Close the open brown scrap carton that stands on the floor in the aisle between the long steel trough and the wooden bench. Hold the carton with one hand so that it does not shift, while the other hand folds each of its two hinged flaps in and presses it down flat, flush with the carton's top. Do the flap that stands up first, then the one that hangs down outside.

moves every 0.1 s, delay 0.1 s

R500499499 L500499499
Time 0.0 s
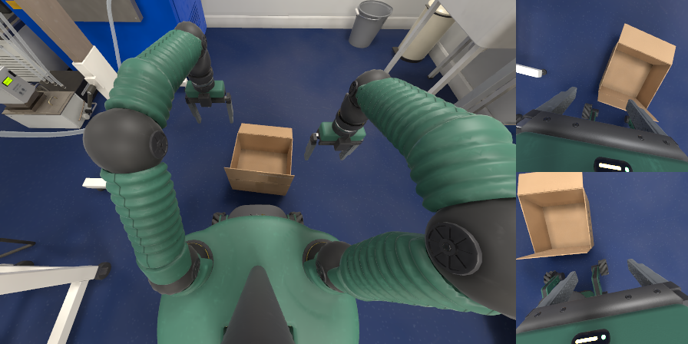C565 R555631324500600500600500500110e548540250 L458630363500600500600500501110e452553285

B501496501
L500498500 B505485503
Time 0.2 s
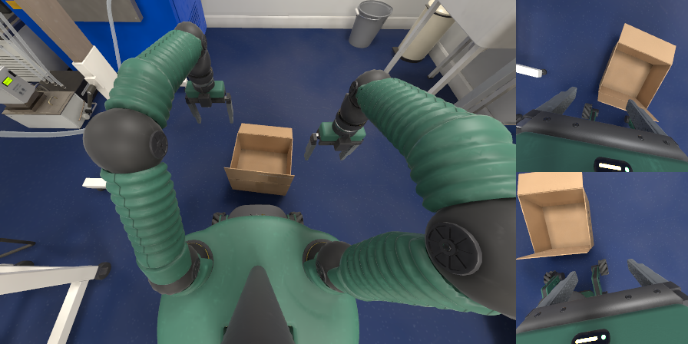C565 R555631324500600500600500500110e549540249 L459630363501600500600499501110e452553285

R501499500 B510471505
B514459507
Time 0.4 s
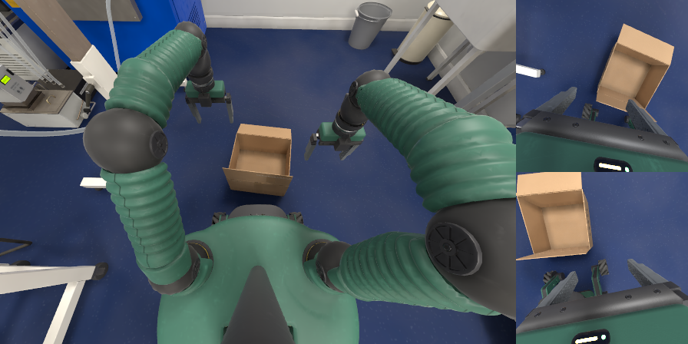C565 R556631324501600500600499500110e550540250 L459630363501600500600499501110e454553286

B517451508
B519447509
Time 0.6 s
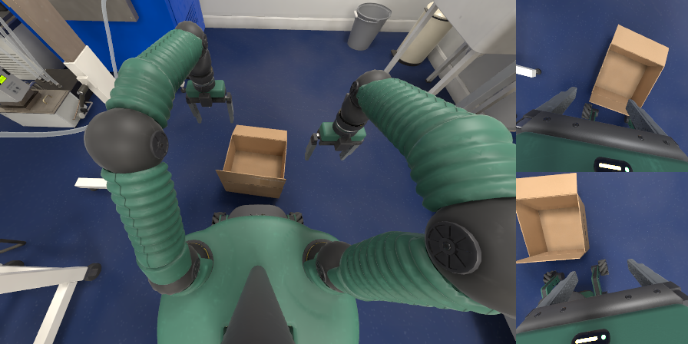C565 R556631324500600500600500500110e549540250 L459630363500600500600500501110e453553286

B519447509
B517452508
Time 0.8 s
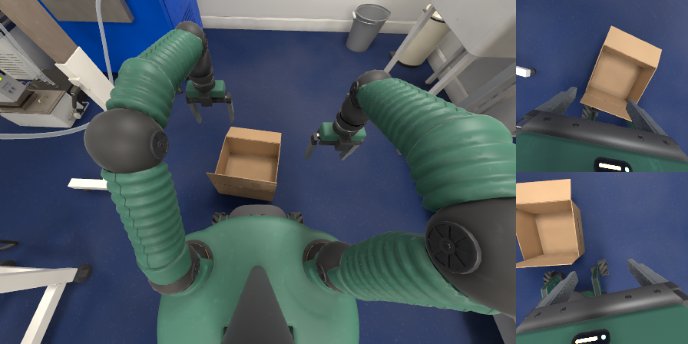C565 R555631324500600500600500500110e546540249 L458630363500600500600500501110e449553285

B513460507
B509472505
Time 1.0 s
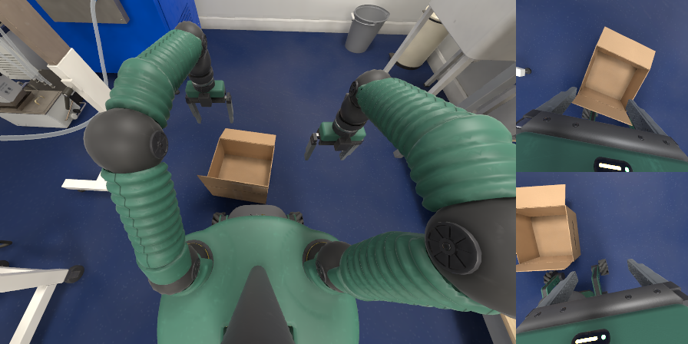C565 R554632324500600500600500500110e546540249 L458630363500600500600500501110e450553285

B505486502
hold
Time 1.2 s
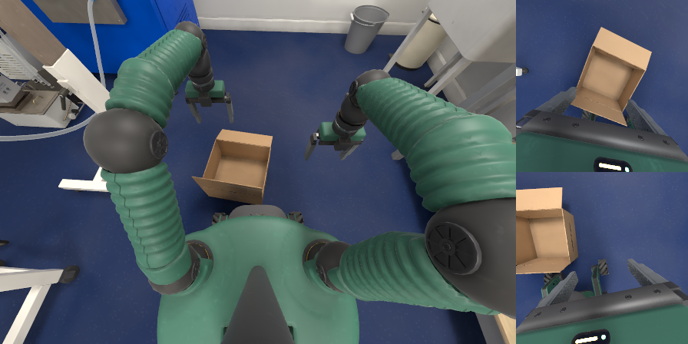C565 R554632324499600500600501500110e547540249 L457629363500600500600500501110e450553285

hold
hold
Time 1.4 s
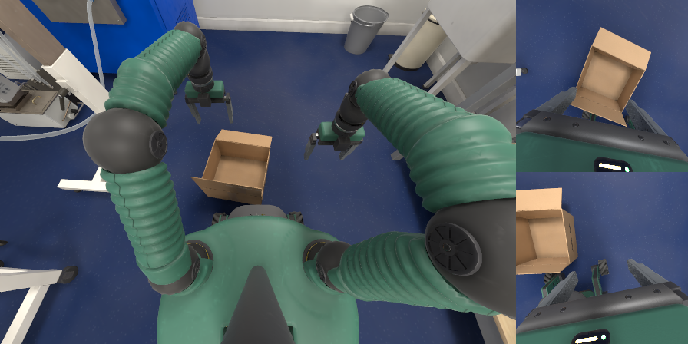C565 R554631324500600500600500500110e548540250 L458630363500600500600500501110e452553286

hold
hold
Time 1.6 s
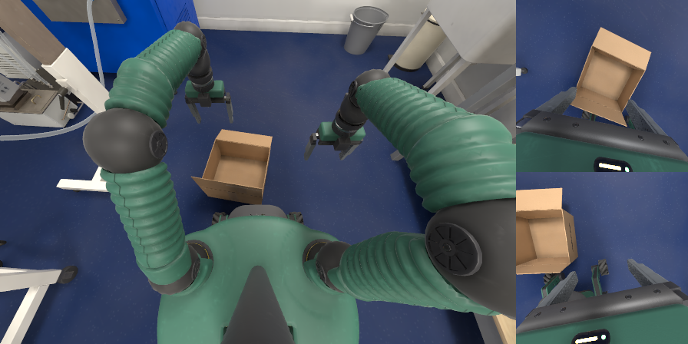C565 R555631324500600500600500500110e548540250 L458630363500600500600500501110e452553285

hold
hold
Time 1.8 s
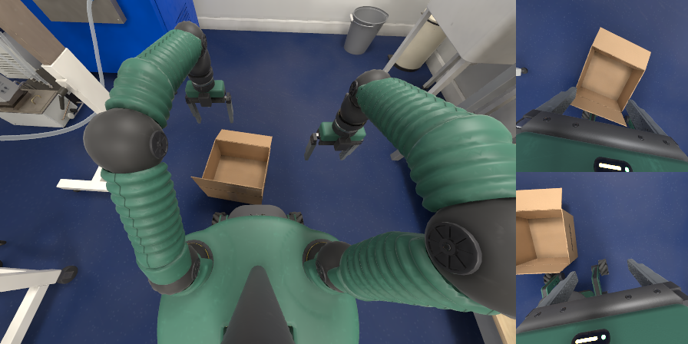C565 R555631324500600500600500500110e548540250 L458630363500600500600500501110e452553285

hold
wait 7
R489503496500503500460 L495507499500501500460
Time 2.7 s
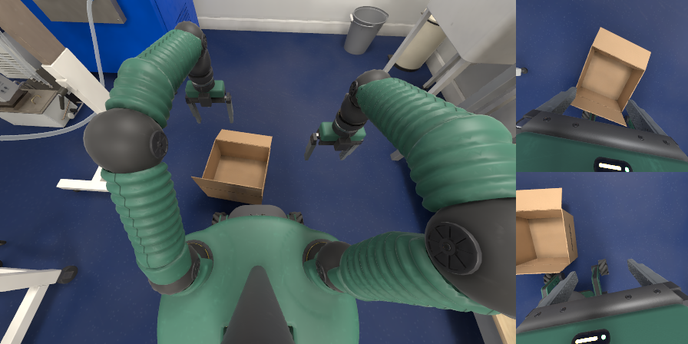C565 R555631324500600500600500500110e548540250 L458630363500600500600500501110e452553285

R476507492500507500460e494500496 L488517499500502500460
R462512489500511500460e491500494 L481527499500502500460
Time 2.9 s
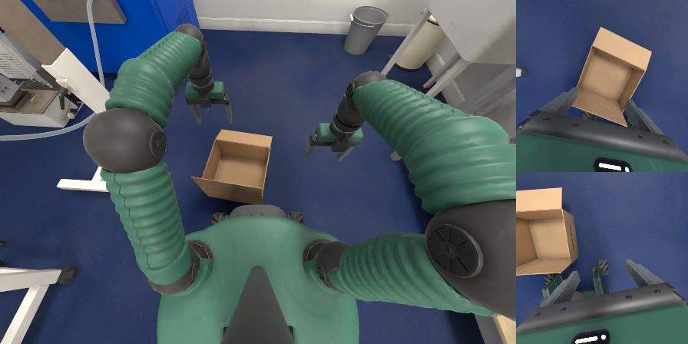C565 R551633323500600500600500497087e548540249 L456633363500600500600500499089e451553286

R452516486500515500460e491500494 L477534499500503500461
R443519483500517500460e493499496 L475538498500503500500
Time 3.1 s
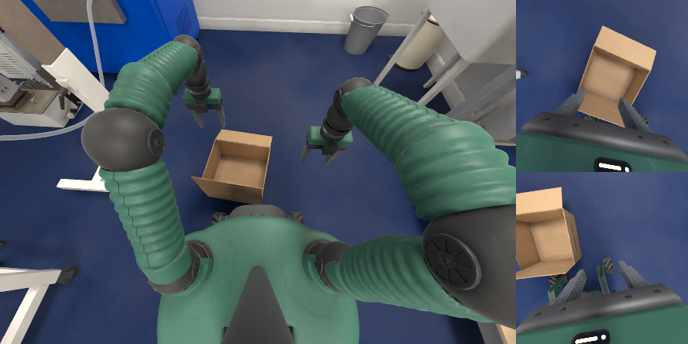C565 R539637319500600500599499483051e546540248 L450642363500600499600500497053e450554287

R445518483500516500460 L474540498501503500500
R448518484500515501460 L475540499501504500500
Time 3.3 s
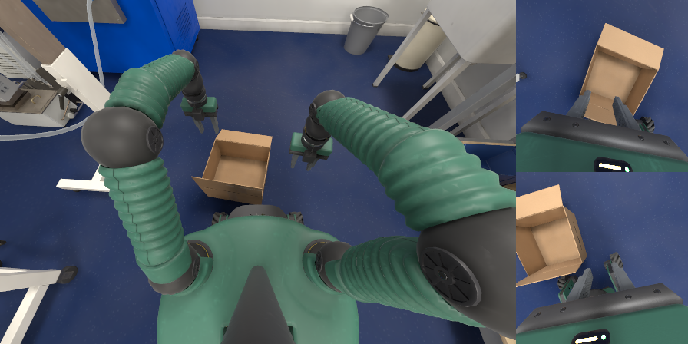C565 R530640317501600500597499475030e545540248 L446649363500600499600500495050e448555289

R448518485500515501470 L476541499501504500500
R447518485501515501500 L477542499500503500500
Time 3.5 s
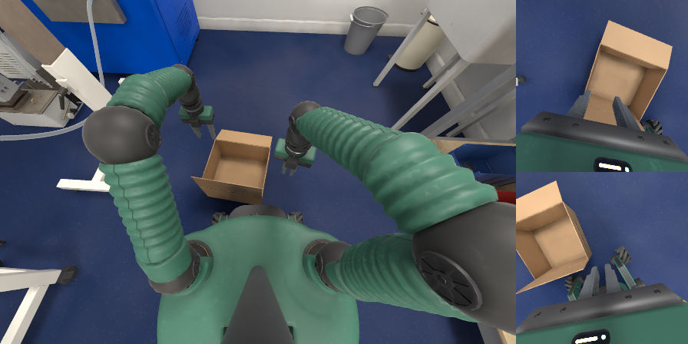C565 R517645313501600500592499462000e544540249 L440660362501600500600499491050e446557291

R447518484501515501500 L479542499500503500500
R448519485500515501500 L482544499501504501500
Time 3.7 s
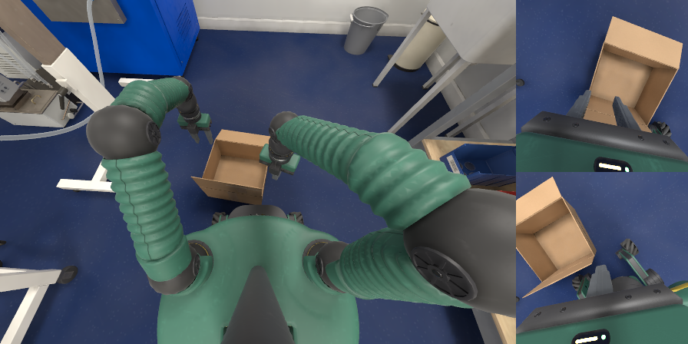C565 R506650310501600500587499452000e543540253 L436670362501600499599499489050e443561295

R449521485500515501500 L484544499501504501500
R451526486500515501500 L487545499501504500500
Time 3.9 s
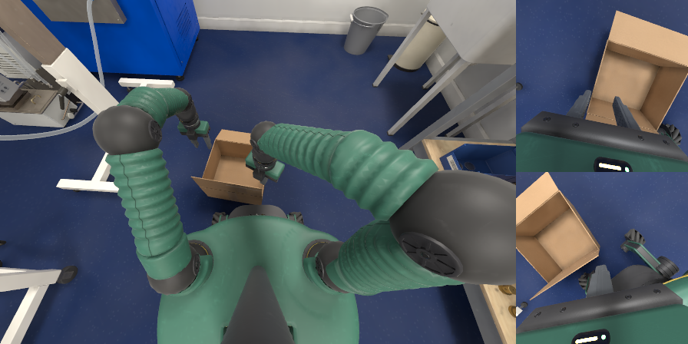C565 R499653308501600500583499444000e541542259 L433677362500600499599500487050e441564299

R454531487500515502500 L490545499501503500500
R462537489500513502500 L494544499501503500500
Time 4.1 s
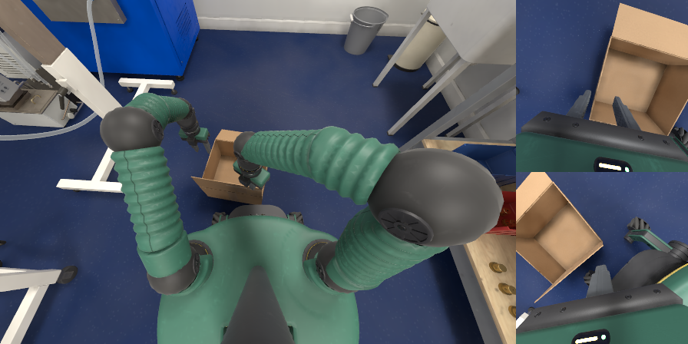C565 R489660305501600499576499436000e537544266 L431687362501600500599499484050e439569302

R471541491501510501500 L496541500
R483537495501506501500 L498532500
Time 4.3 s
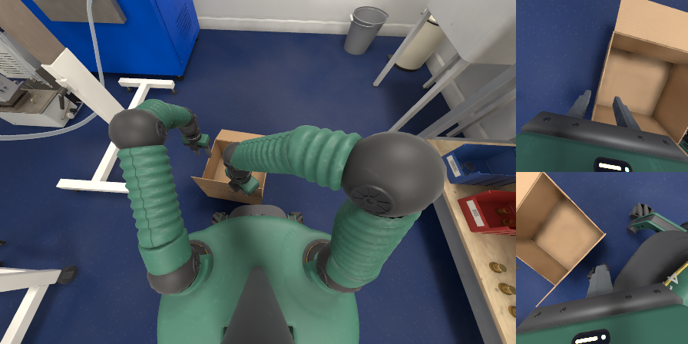C565 R482670303501600499570499429000e532548273 L430698362501600500599499483050e438574306

R493528498 L500522500
R499514499 L500510500
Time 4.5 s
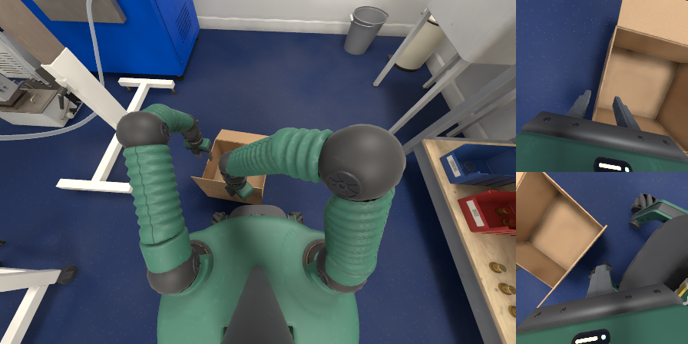C565 R481675303500600499570499428000e528550276 L430702362501600500599499483050e438577308

R500504500
R500499500
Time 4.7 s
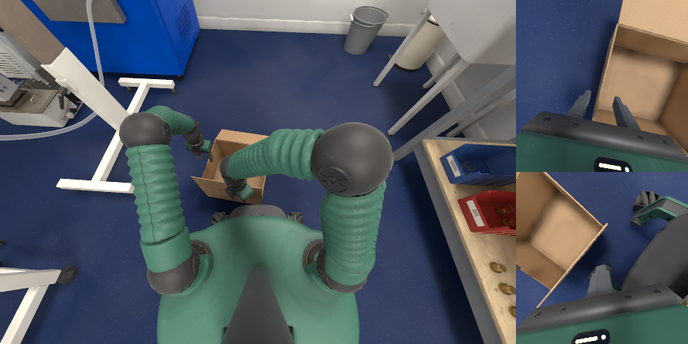C565 R481676303500600500570500428000e528551277 L430703362501600500599499483050e438578308

R500499500
hold
hold
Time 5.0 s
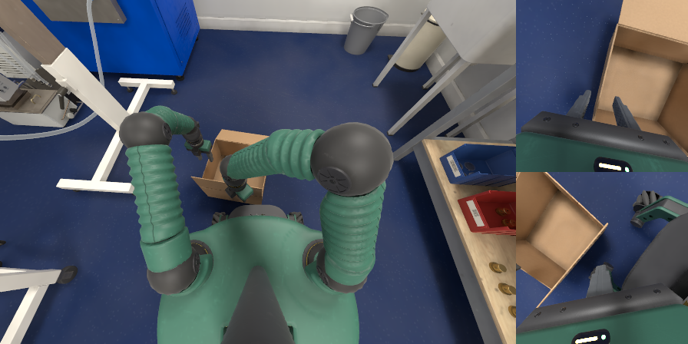C565 R481676303500600500570500428000e528550277 L430703362501600500599500483050e438578308

hold
R501498500 L501497500
L501496500
hold
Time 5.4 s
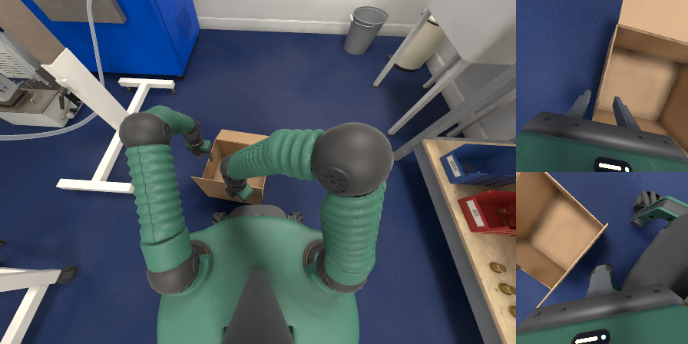C565 R481676303500600500570500428000e528550277 L430702362501600500599500483050e438578308

hold
hold
L500508500500501501480
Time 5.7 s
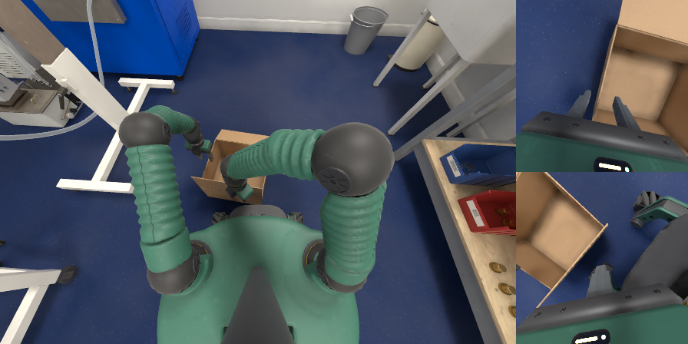C565 R481676303500600500570500428000e528550277 L430702362501600500599500483050e438577308

L500519501
L499528502
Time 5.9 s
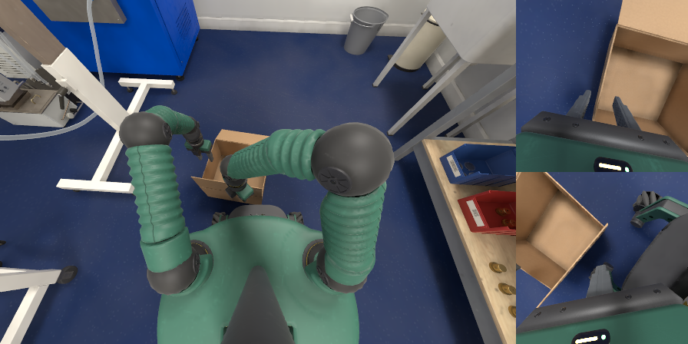C565 R481676303500600500570500428000e528550277 L430705362500600500598500482039e438580310

L498531502
L499528501
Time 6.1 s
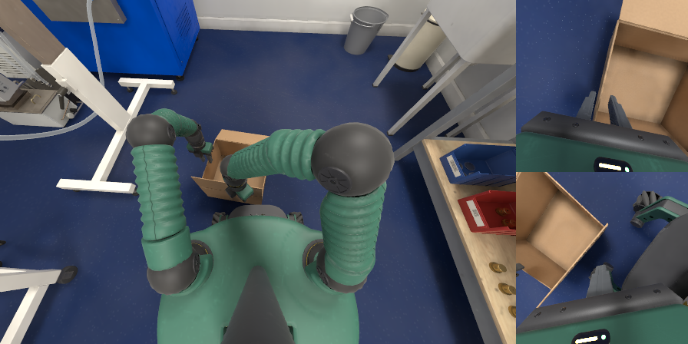C565 R481676303500600500570500428000e528550277 L429713363500600500598500482030e438585312

L500521501
L500510501
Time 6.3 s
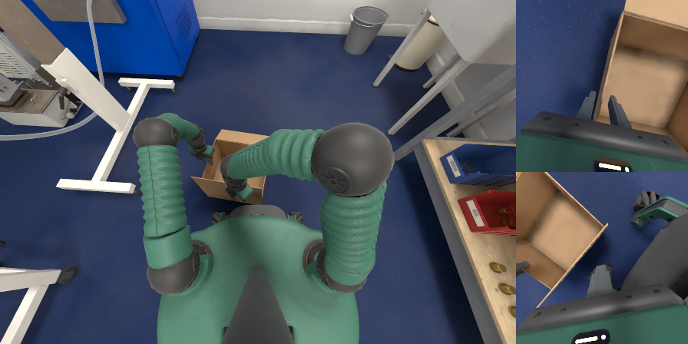C565 R481676303500600500570500428000e528550277 L429717363500600500598500482030e437589314

hold
hold
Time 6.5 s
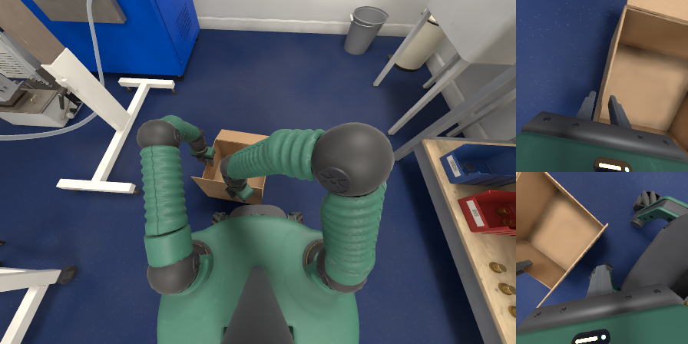C565 R481676303500600500570500428000e528550277 L429719363500600500598500482030e437590314

hold
hold
R500506500 L500498499500501500470
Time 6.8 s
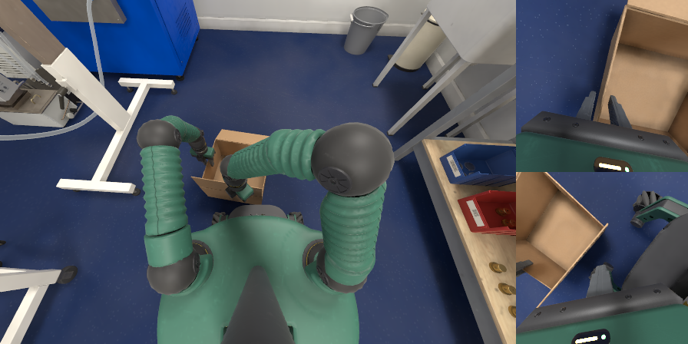C565 R481676303500600500570500428000e528550277 L429719363500600500598500482030e437590314

R500515501e494509513
R500520501e493512517
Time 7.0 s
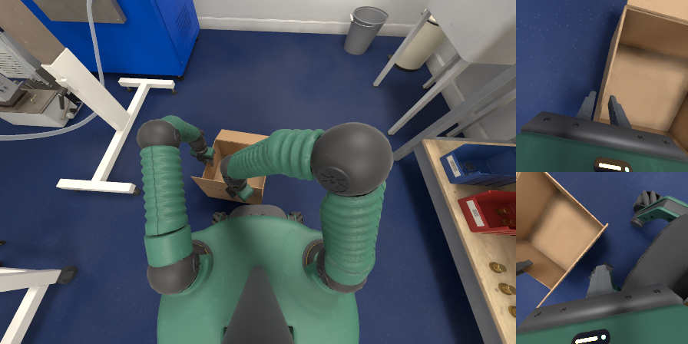C565 R481678303500600500570500429000e527552279 L429719363500600500598500481016e437590314

R499520503e493512516
R500517507e493512514
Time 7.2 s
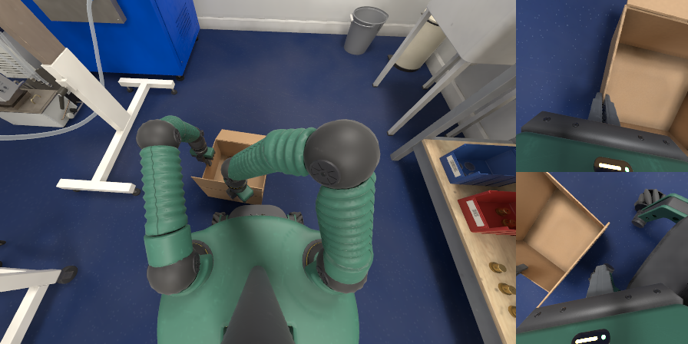C565 R481684303500600500570500429000e525555283 L429719363500600500598500482004e437590314

R502513513e495511513
R503506517e499509512
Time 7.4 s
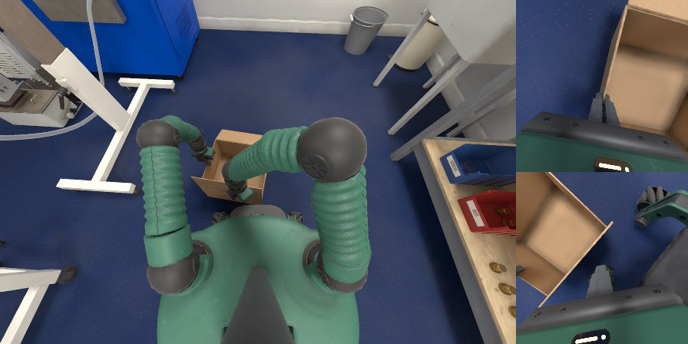C565 R481687306500600500570500428000e524557285 L429719363500600500598500482004e437590314

R504501521e503507510
R505497526e506507511
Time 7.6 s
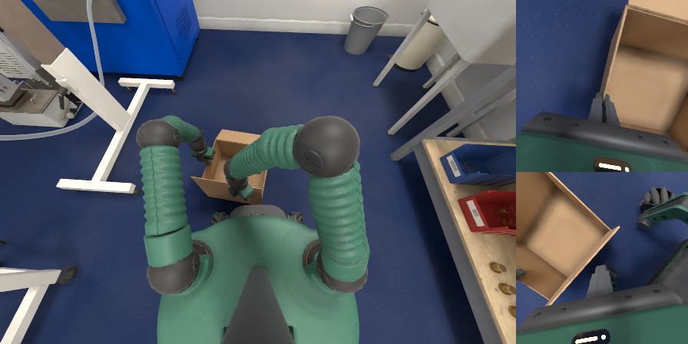C565 R481688309500600500570500428000e525558287 L429719363500600500598500482004e437590314

R506497531e507508513
R506502536e506512518 L500499500500500501500
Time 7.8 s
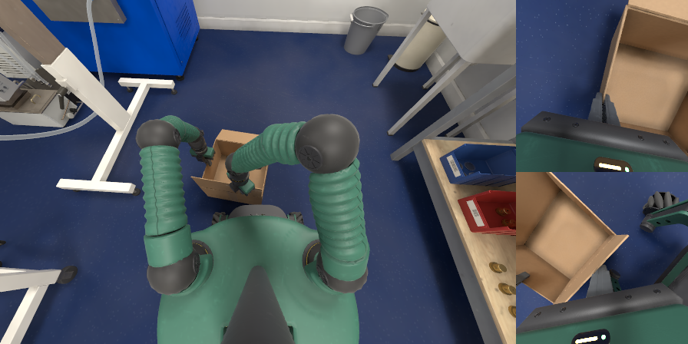C565 R483687317500600500570500428000e526560290 L429719363500600500598500482004e437590314

R507508538e504517521
R508515536e502522522
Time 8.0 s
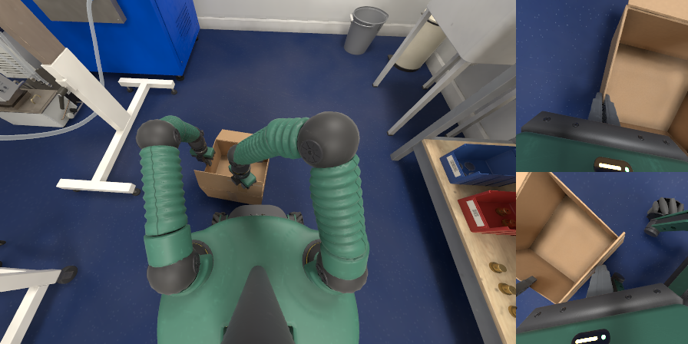C565 R484689323500600499570500429000e527563294 L429719363500600500598500482004e437590314

R507522533e500525522
R505528528501501500500e497527522
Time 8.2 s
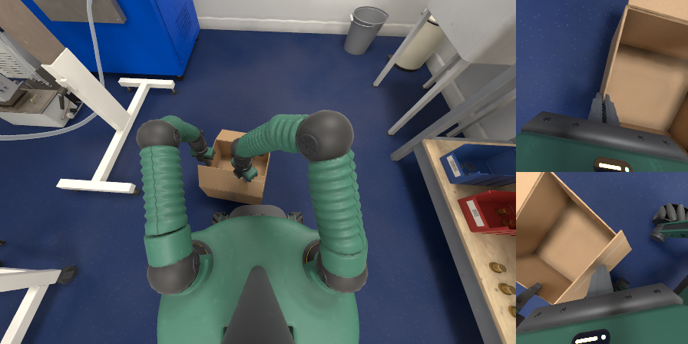C565 R485692330500600499570500429000e528568299 L429719363500600500598500482004e437590314

R504531522
R503531515501500500500
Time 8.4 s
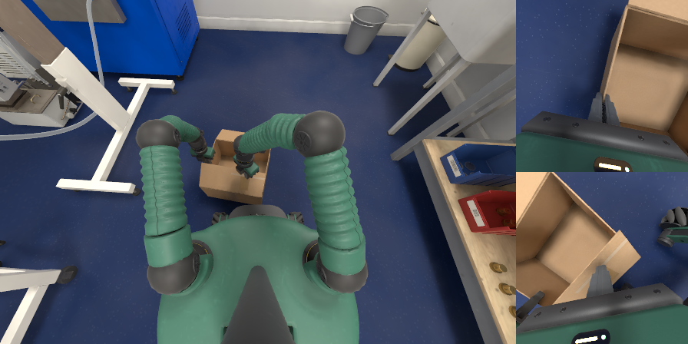C565 R486699335500600499569499428000e527574303 L429719363500600500598500482004e437590314

R502528509
R500520503
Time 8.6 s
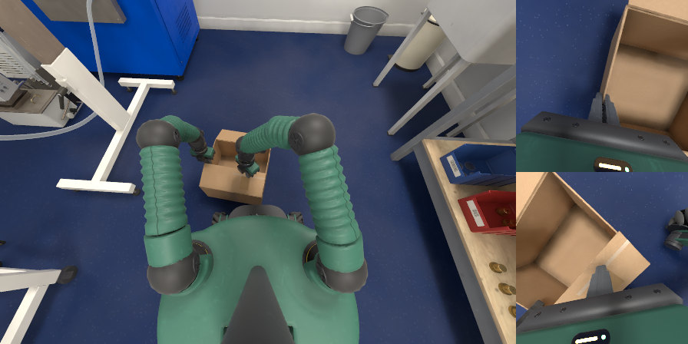C565 R487707339500600499570499428000e525579306 L429719363500600500598500482004e437590314

R500511501
R500504500
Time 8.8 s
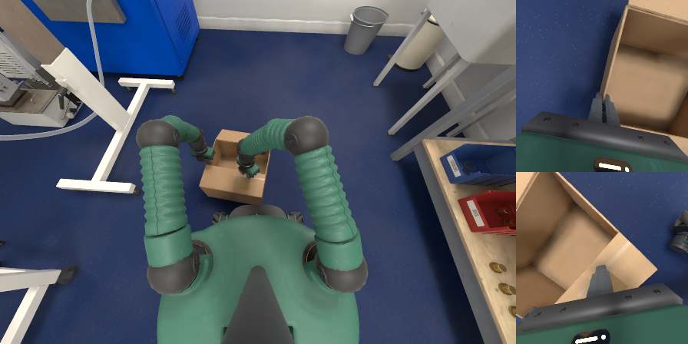C565 R487709339500600499570499428000e524581307 L429719363500600500598500482004e437590314

hold
hold
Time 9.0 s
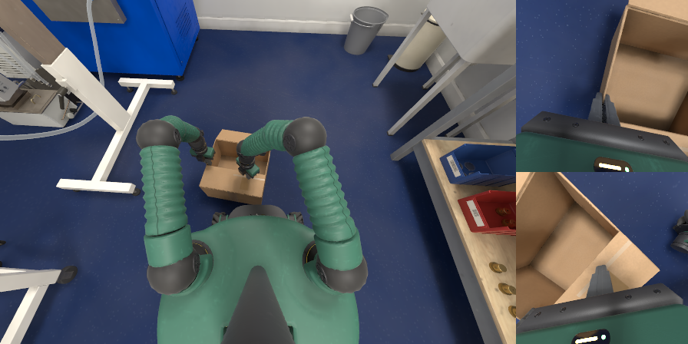C565 R487710339500600500570500428000e524581307 L429719363500600500598500482004e437590314

R506490501499500504500
R513478502497500508500
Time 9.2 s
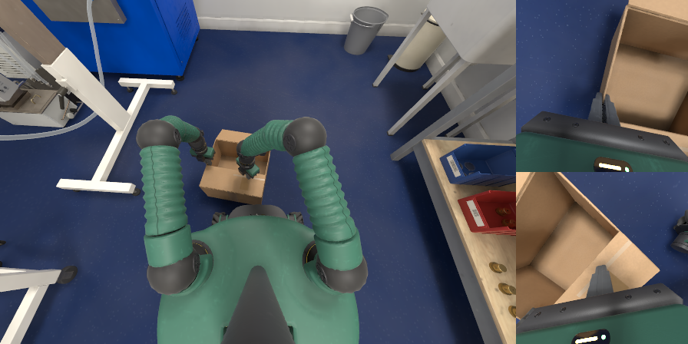C565 R488709339498600499570500428000e527580307 L429719363500600500598500482004e437590314

R522470504496501513500
R531470507495501517500
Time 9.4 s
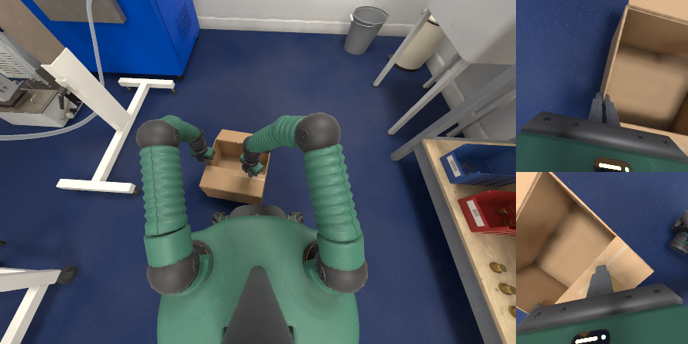C565 R493701340487599496569506428000e537576307 L429719363500600500598500482004e437590314

R539479512495502519500
R544490516496503520500e585518502
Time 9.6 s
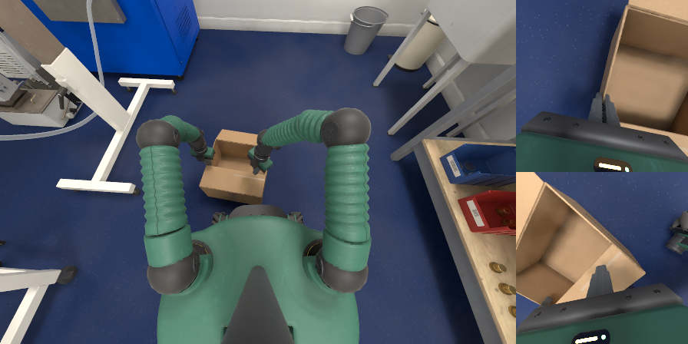C565 R500698342477597494567511427000e552575308 L429719363500600500598500482004e437590314

R545499518498503520500e584529498
R544502519499504520500e578536493
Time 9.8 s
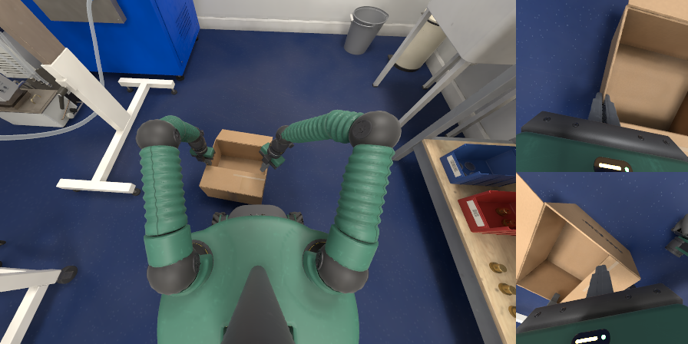C565 R511698347461592493562521425000e569580307 L429719363500600500598500482004e437590314

R539505522501506519500e569543489
R535509526503507518500e559549487
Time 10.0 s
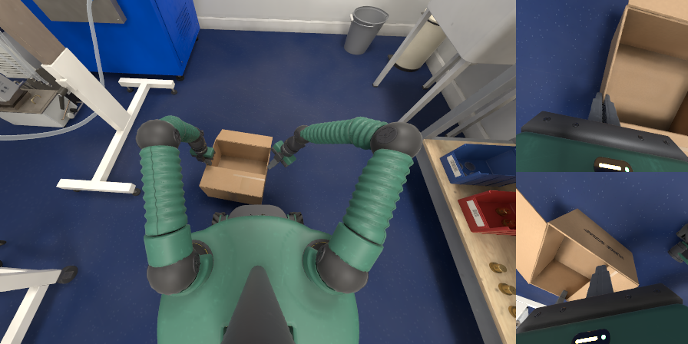C565 R519700352449586496555530422000e584588305 L429719363500600500598500482004e437590314

R528514530505509517500e546551487
R521517532506510516500
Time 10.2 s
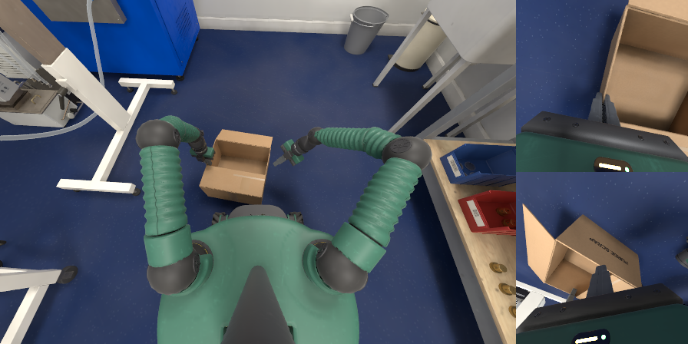C565 R523702356441581501549536421000e594599302 L429719363500600500598500482004e436590314

R513522536507512514500
R507527540508513513500
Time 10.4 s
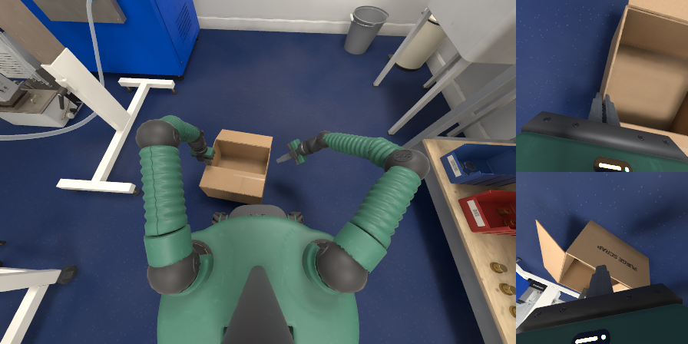C565 R526707364433574509538545419000e599610301 L429719363500600500598500482004e436590314

R502530542508514512500
R498531541507515511500
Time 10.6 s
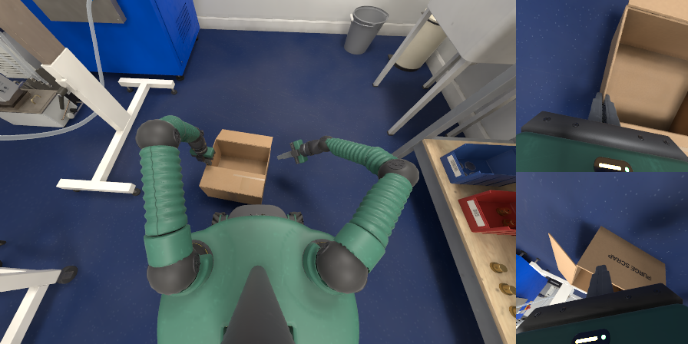C565 R527713372428567519526552419000e600622300 L429719363500600500598500481004e436590314

R496530540507516510500
R494528538507517509500
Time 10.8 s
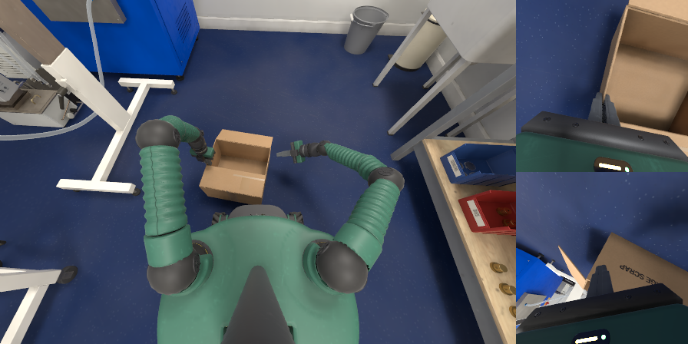C565 R526721383426559533510558419000e598634299 L429719363500600500598500481004e436590314

R491524537506518508500
R488520535506517507500
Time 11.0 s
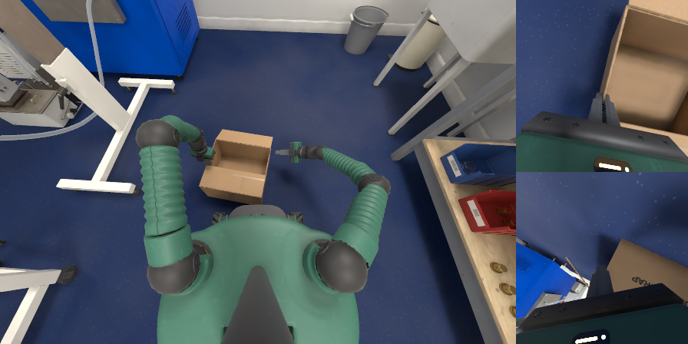C565 R525725389427554541500560420000e594644299 L429719363500600500598500481004e436590314

R484515530504513505500
R480510525503509503500
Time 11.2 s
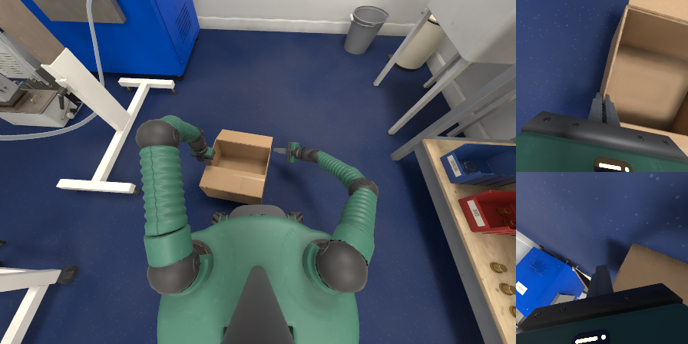C565 R521730396429549551488563423000e589651299 L429719363500600500598500481004e436590314

R477505523
R476502523
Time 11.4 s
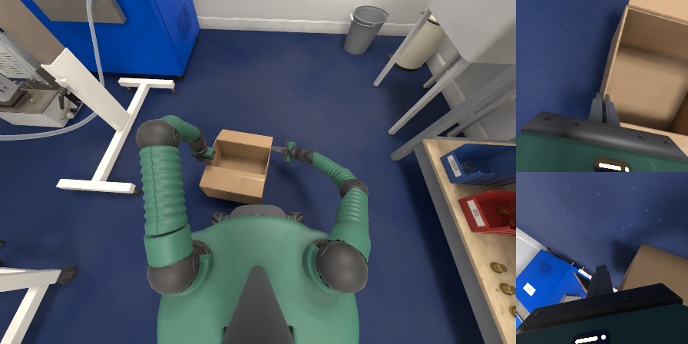C565 R517731401430548553486563424000e583654301 L429719363500600500598500481004e436590314

R480494522
R486486520
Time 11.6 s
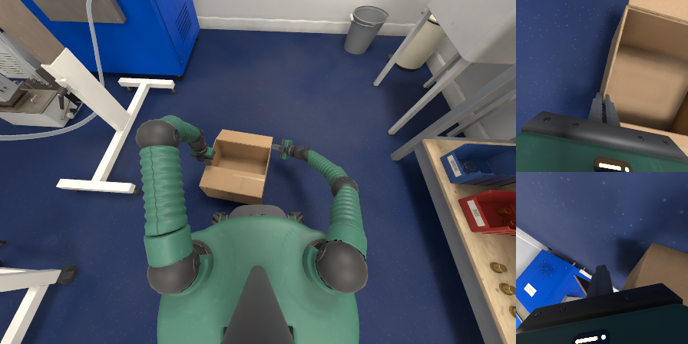C565 R513730405430548553486563424000e576655304 L429719363500600500598500481004e437590314

R494476518
R500471514
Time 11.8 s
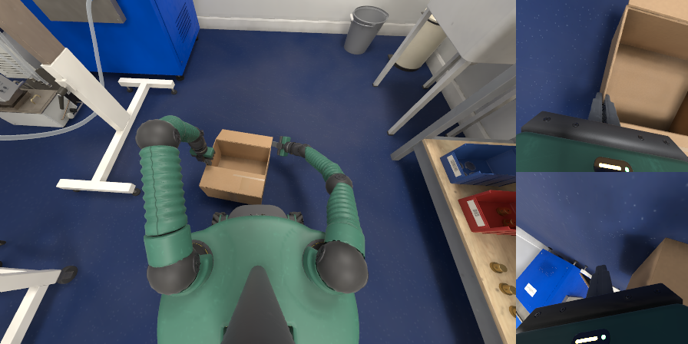C565 R513725409430548553486563424000e574652307 L429719363500600500598500481004e437590314

R502468510501496496500
R501469505501491491500
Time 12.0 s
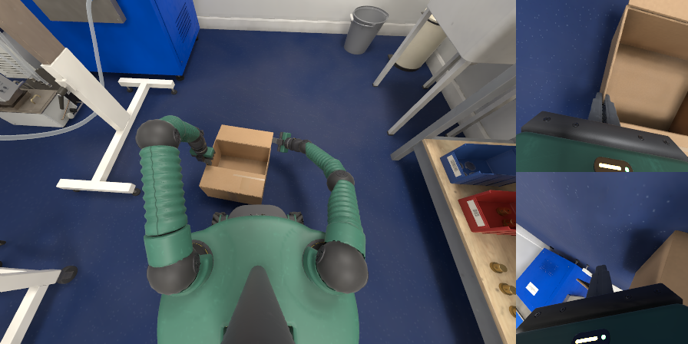C565 R513719411430551551492565424000e575648309 L429719363500600500598500482004e437590314

R499469498501487488500
R498468493500486487500e501463511
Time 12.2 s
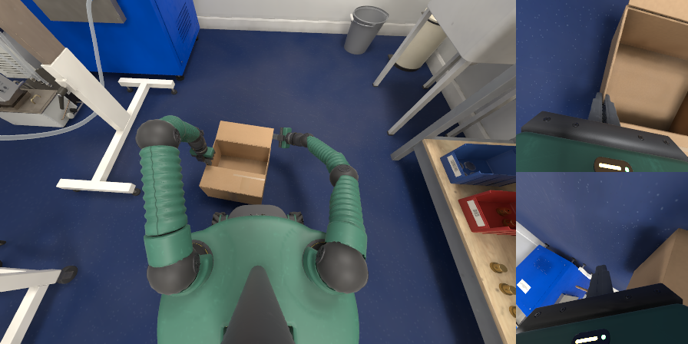C565 R513715410430555546501565424000e576640311 L429719363500600500598500482004e437590314

R498468486499486486500
R498469480498486486500
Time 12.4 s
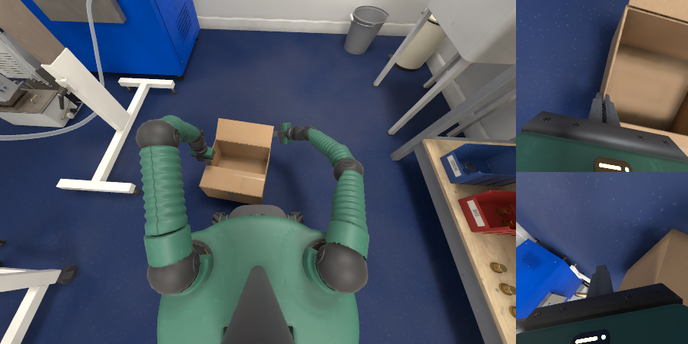C565 R513707407433564538518564425000e577632313 L429719363500600500598500482004e437590314

R498470475497487486500
R496472473496488486500
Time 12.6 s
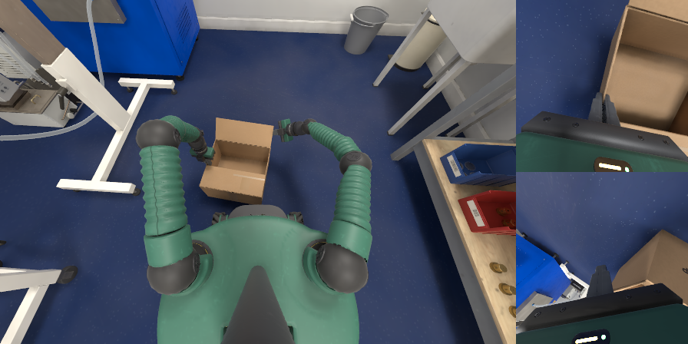C565 R513702403435569532528561426000e578621314 L429719363500600500598500482004e437590314

R494473471494489485500
R492474471493490485500
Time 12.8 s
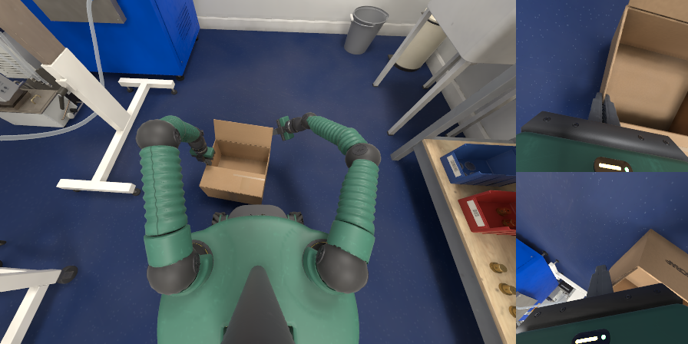C565 R511696396442578523542553426000e576611314 L429719363500600500598500482004e437590314

R489475472494491485500
R485478472494493485500
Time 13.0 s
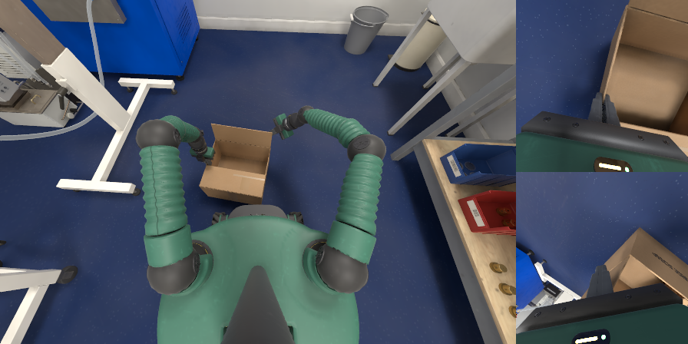C565 R510692392448583518549547427000e572601314 L429719363500600500598500482004e437590314

R480483470494494484500
R477489470494495483500e462472500
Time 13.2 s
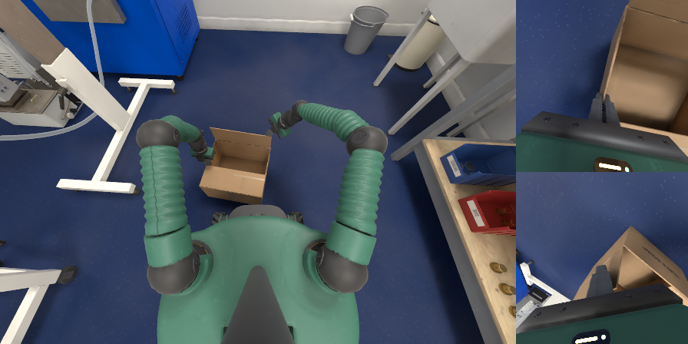C565 R505688385459590512559536427000e566593314 L429719363500600500598500482004e437590314

R476500470494496483500
R477509471495497483500
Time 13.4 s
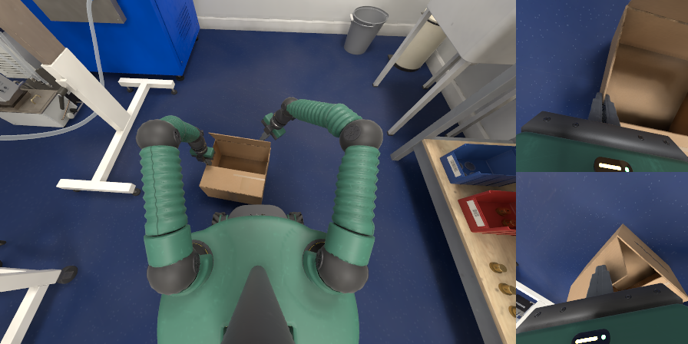C565 R500689379470595507564526428000e558589314 L429719363500600500598500482004e437590314

R478517473496498483500
R481521476496498483500
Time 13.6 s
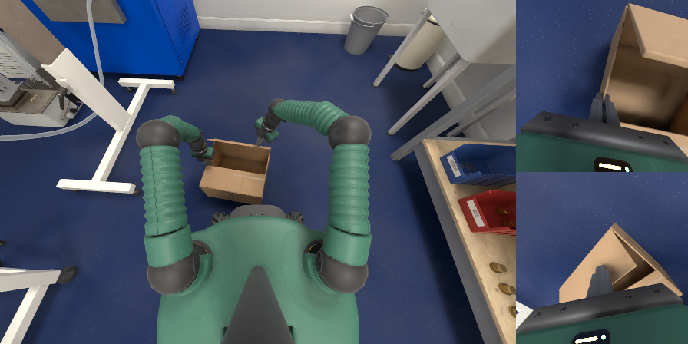C565 R496693373482598504567516428000e549587314 L429719363500600500598500482004e437590314

R485527479496499483500
R489530482497500484500
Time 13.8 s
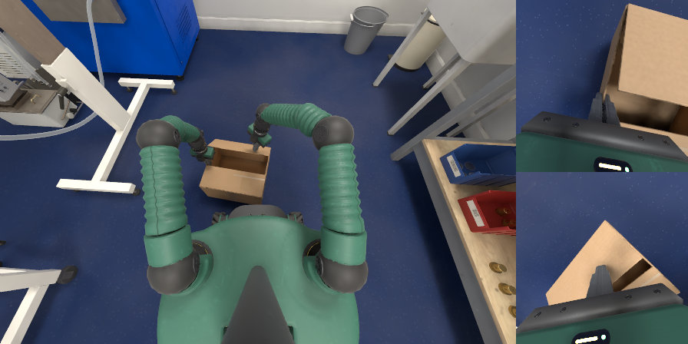C565 R494698370491600502569508428000e539589315 L429719363500600500598500482004e437590314

R494529487499500490500
R498525492500500496500
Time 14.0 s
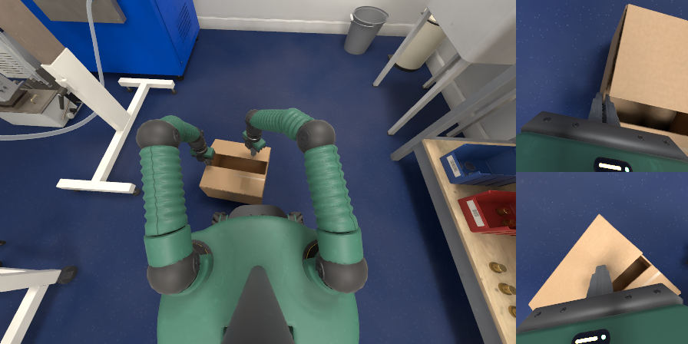C565 R492706367500600501569501428000e533593315 L429719363500600500598500482004e437590314

R500518497
R500511499
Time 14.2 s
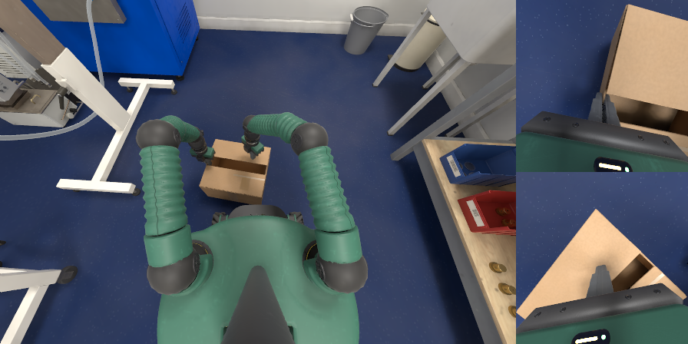C565 R492709366500600500569500428000e531595315 L429719363500600500598500482004e437590314

hold
R500500500
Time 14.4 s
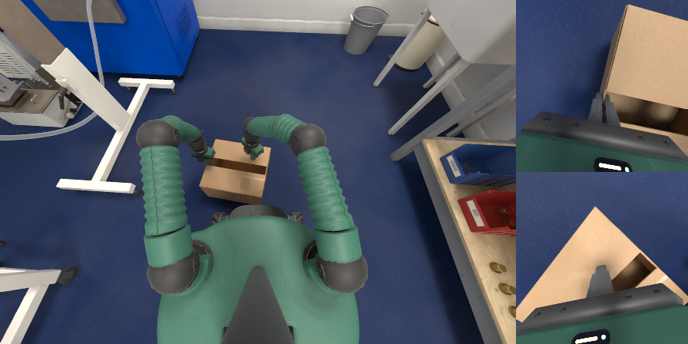C565 R492710367500600501569500428000e531596316 L429719363500600500598500482004e437590314

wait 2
R500488500500500500540 L500499499499500501540
R500476499500500500540 L500499499499500501540
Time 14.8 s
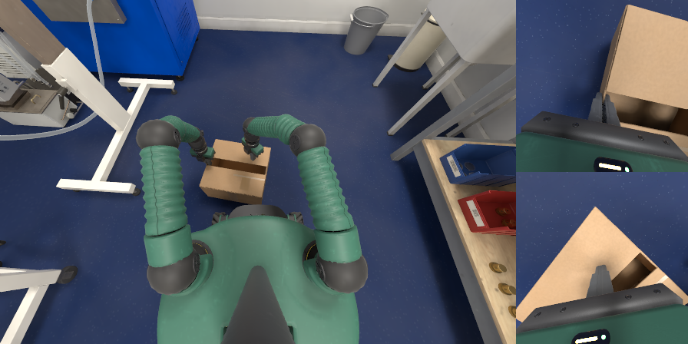C565 R492709366500600500569500428000e531595315 L429719363500600500598500482009e437590314

R500465499500500500540 L500498500500500501540
R500462498500500500540e508480494 L500496501500500500536
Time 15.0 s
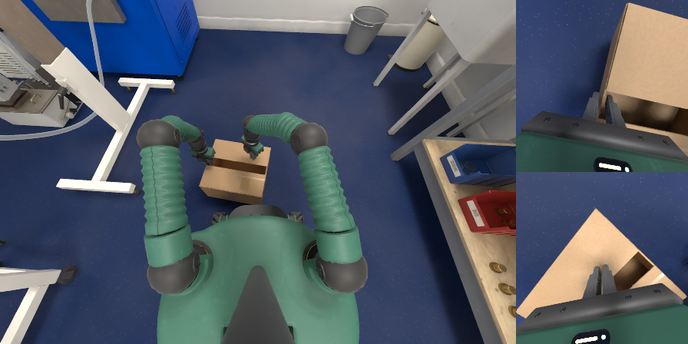C565 R492702366500600501569500428028e532591314 L429719363499600500598500482038e437590314

R500461496500500500532 L500488500500500500500
R501462492 L500477500
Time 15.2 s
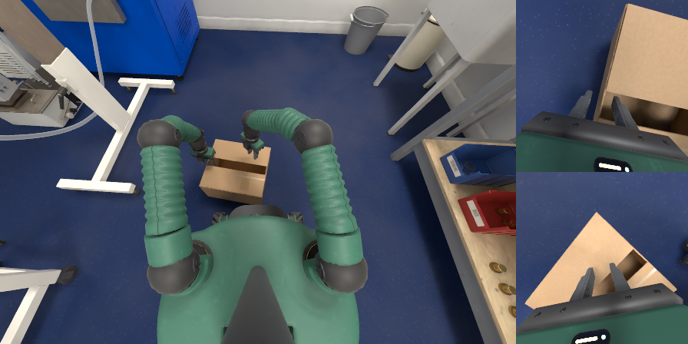C565 R492696366500600501569501428049e534586312 L429719363500600499598500482059e437589313

R501462488 L500462500
R500464484 L500452499
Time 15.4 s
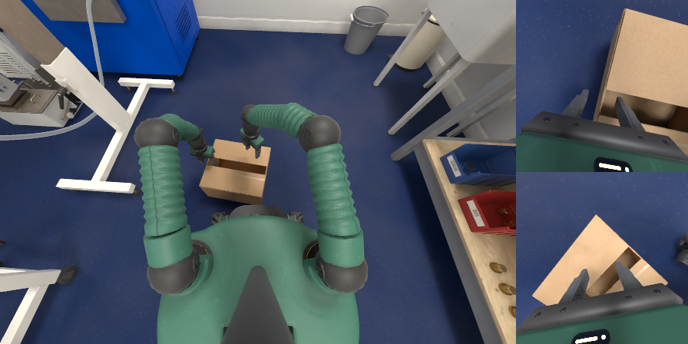C565 R492688364500600501569501428060e535580309 L429713363500600500598500482059e438584311

R500467482 L500447496
R501470481 L501446491
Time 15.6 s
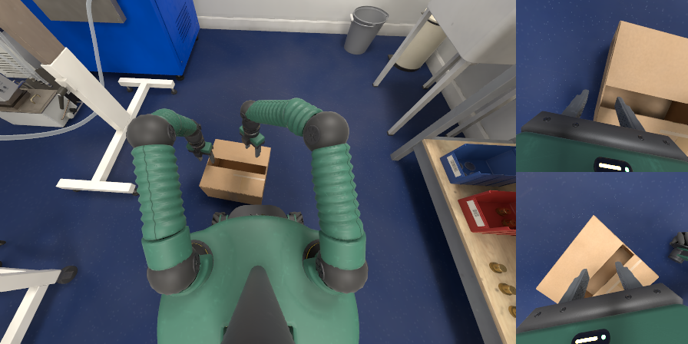C565 R492681361500600501569501428060e536574306 L429703363499600500598501482059e438576307

R501476483 L501447483
R501481486 L501451476
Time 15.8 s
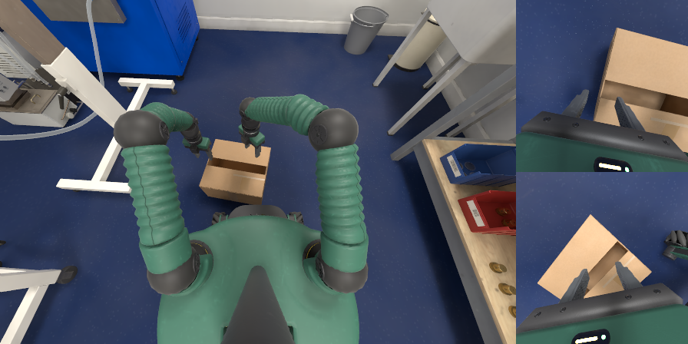C565 R492675357500600501569501428060e537569303 L429692360499600500598501482059e439568301

R500489492 L500460474
R500495497 L500470477
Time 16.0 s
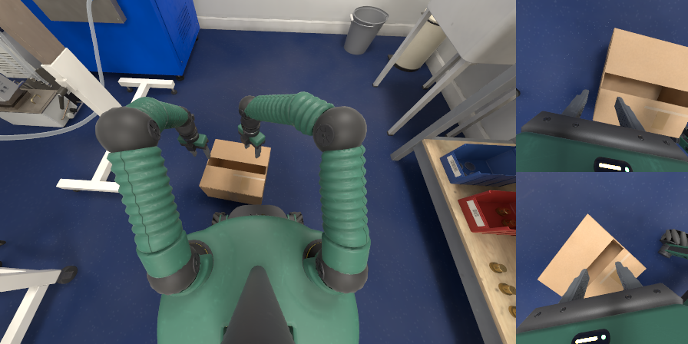C565 R492672354500600501569501428060e537567301 L429681354499600501598501482059e439561295

L500483486
hold
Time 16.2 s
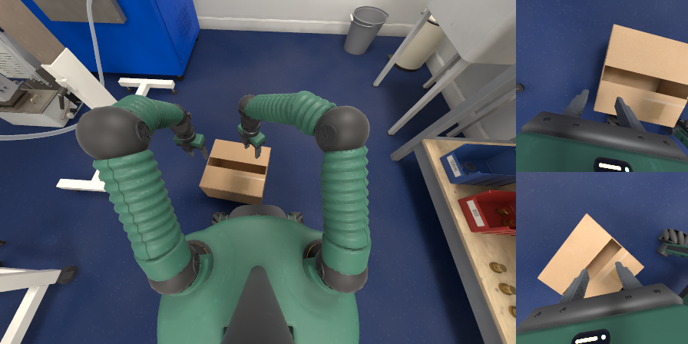C565 R492672354500600501569500428060e537567301 L429677351499600500598501482059e440558291

hold
hold
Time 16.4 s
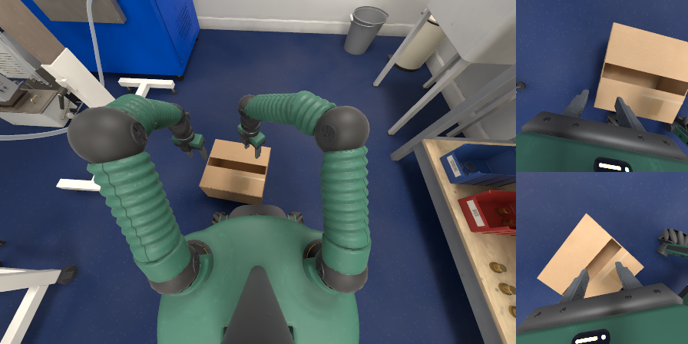C565 R492672354500600500569500428060e537567301 L429677350500600500598500482059e440558291

hold
hold
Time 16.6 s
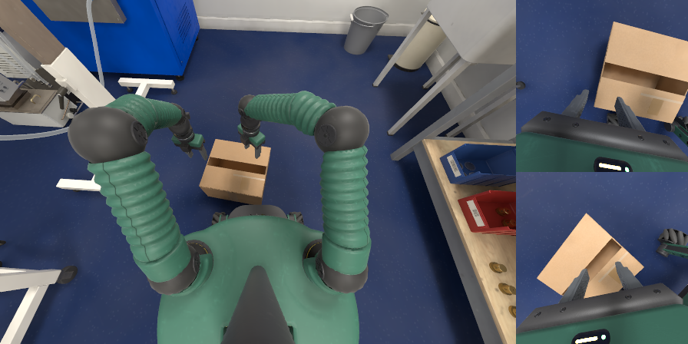C565 R492672354500600500569500428060e537567301 L429677350500600500598500482059e440558291

hold
hold
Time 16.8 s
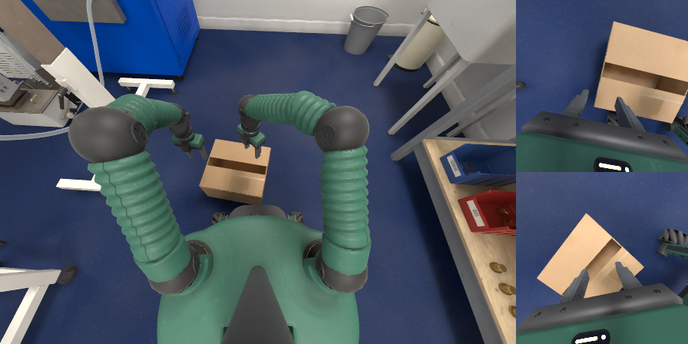C565 R492672354500600500569500428060e537567301 L429677350500600500598500482059e440558291

hold
hold
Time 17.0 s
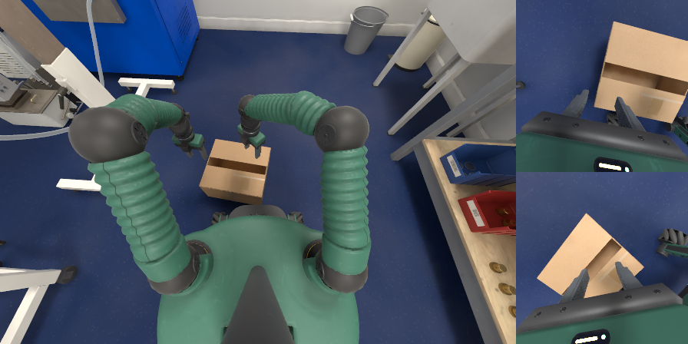C565 R492672354500600500569500428060e537568301 L429677350500600500598500482059e440558291

hold
hold
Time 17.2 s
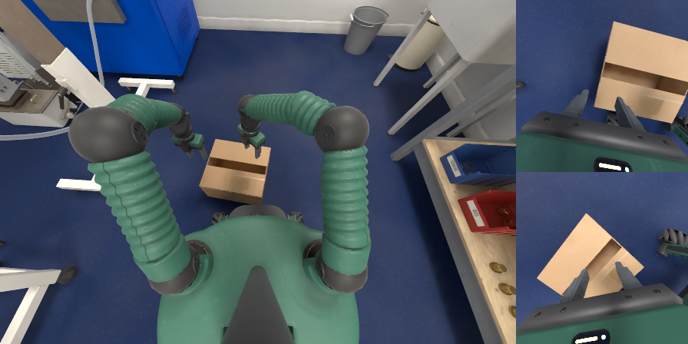C565 R492672354500600500569500428060e537568301 L429677350500600500598500482059e440558291

done
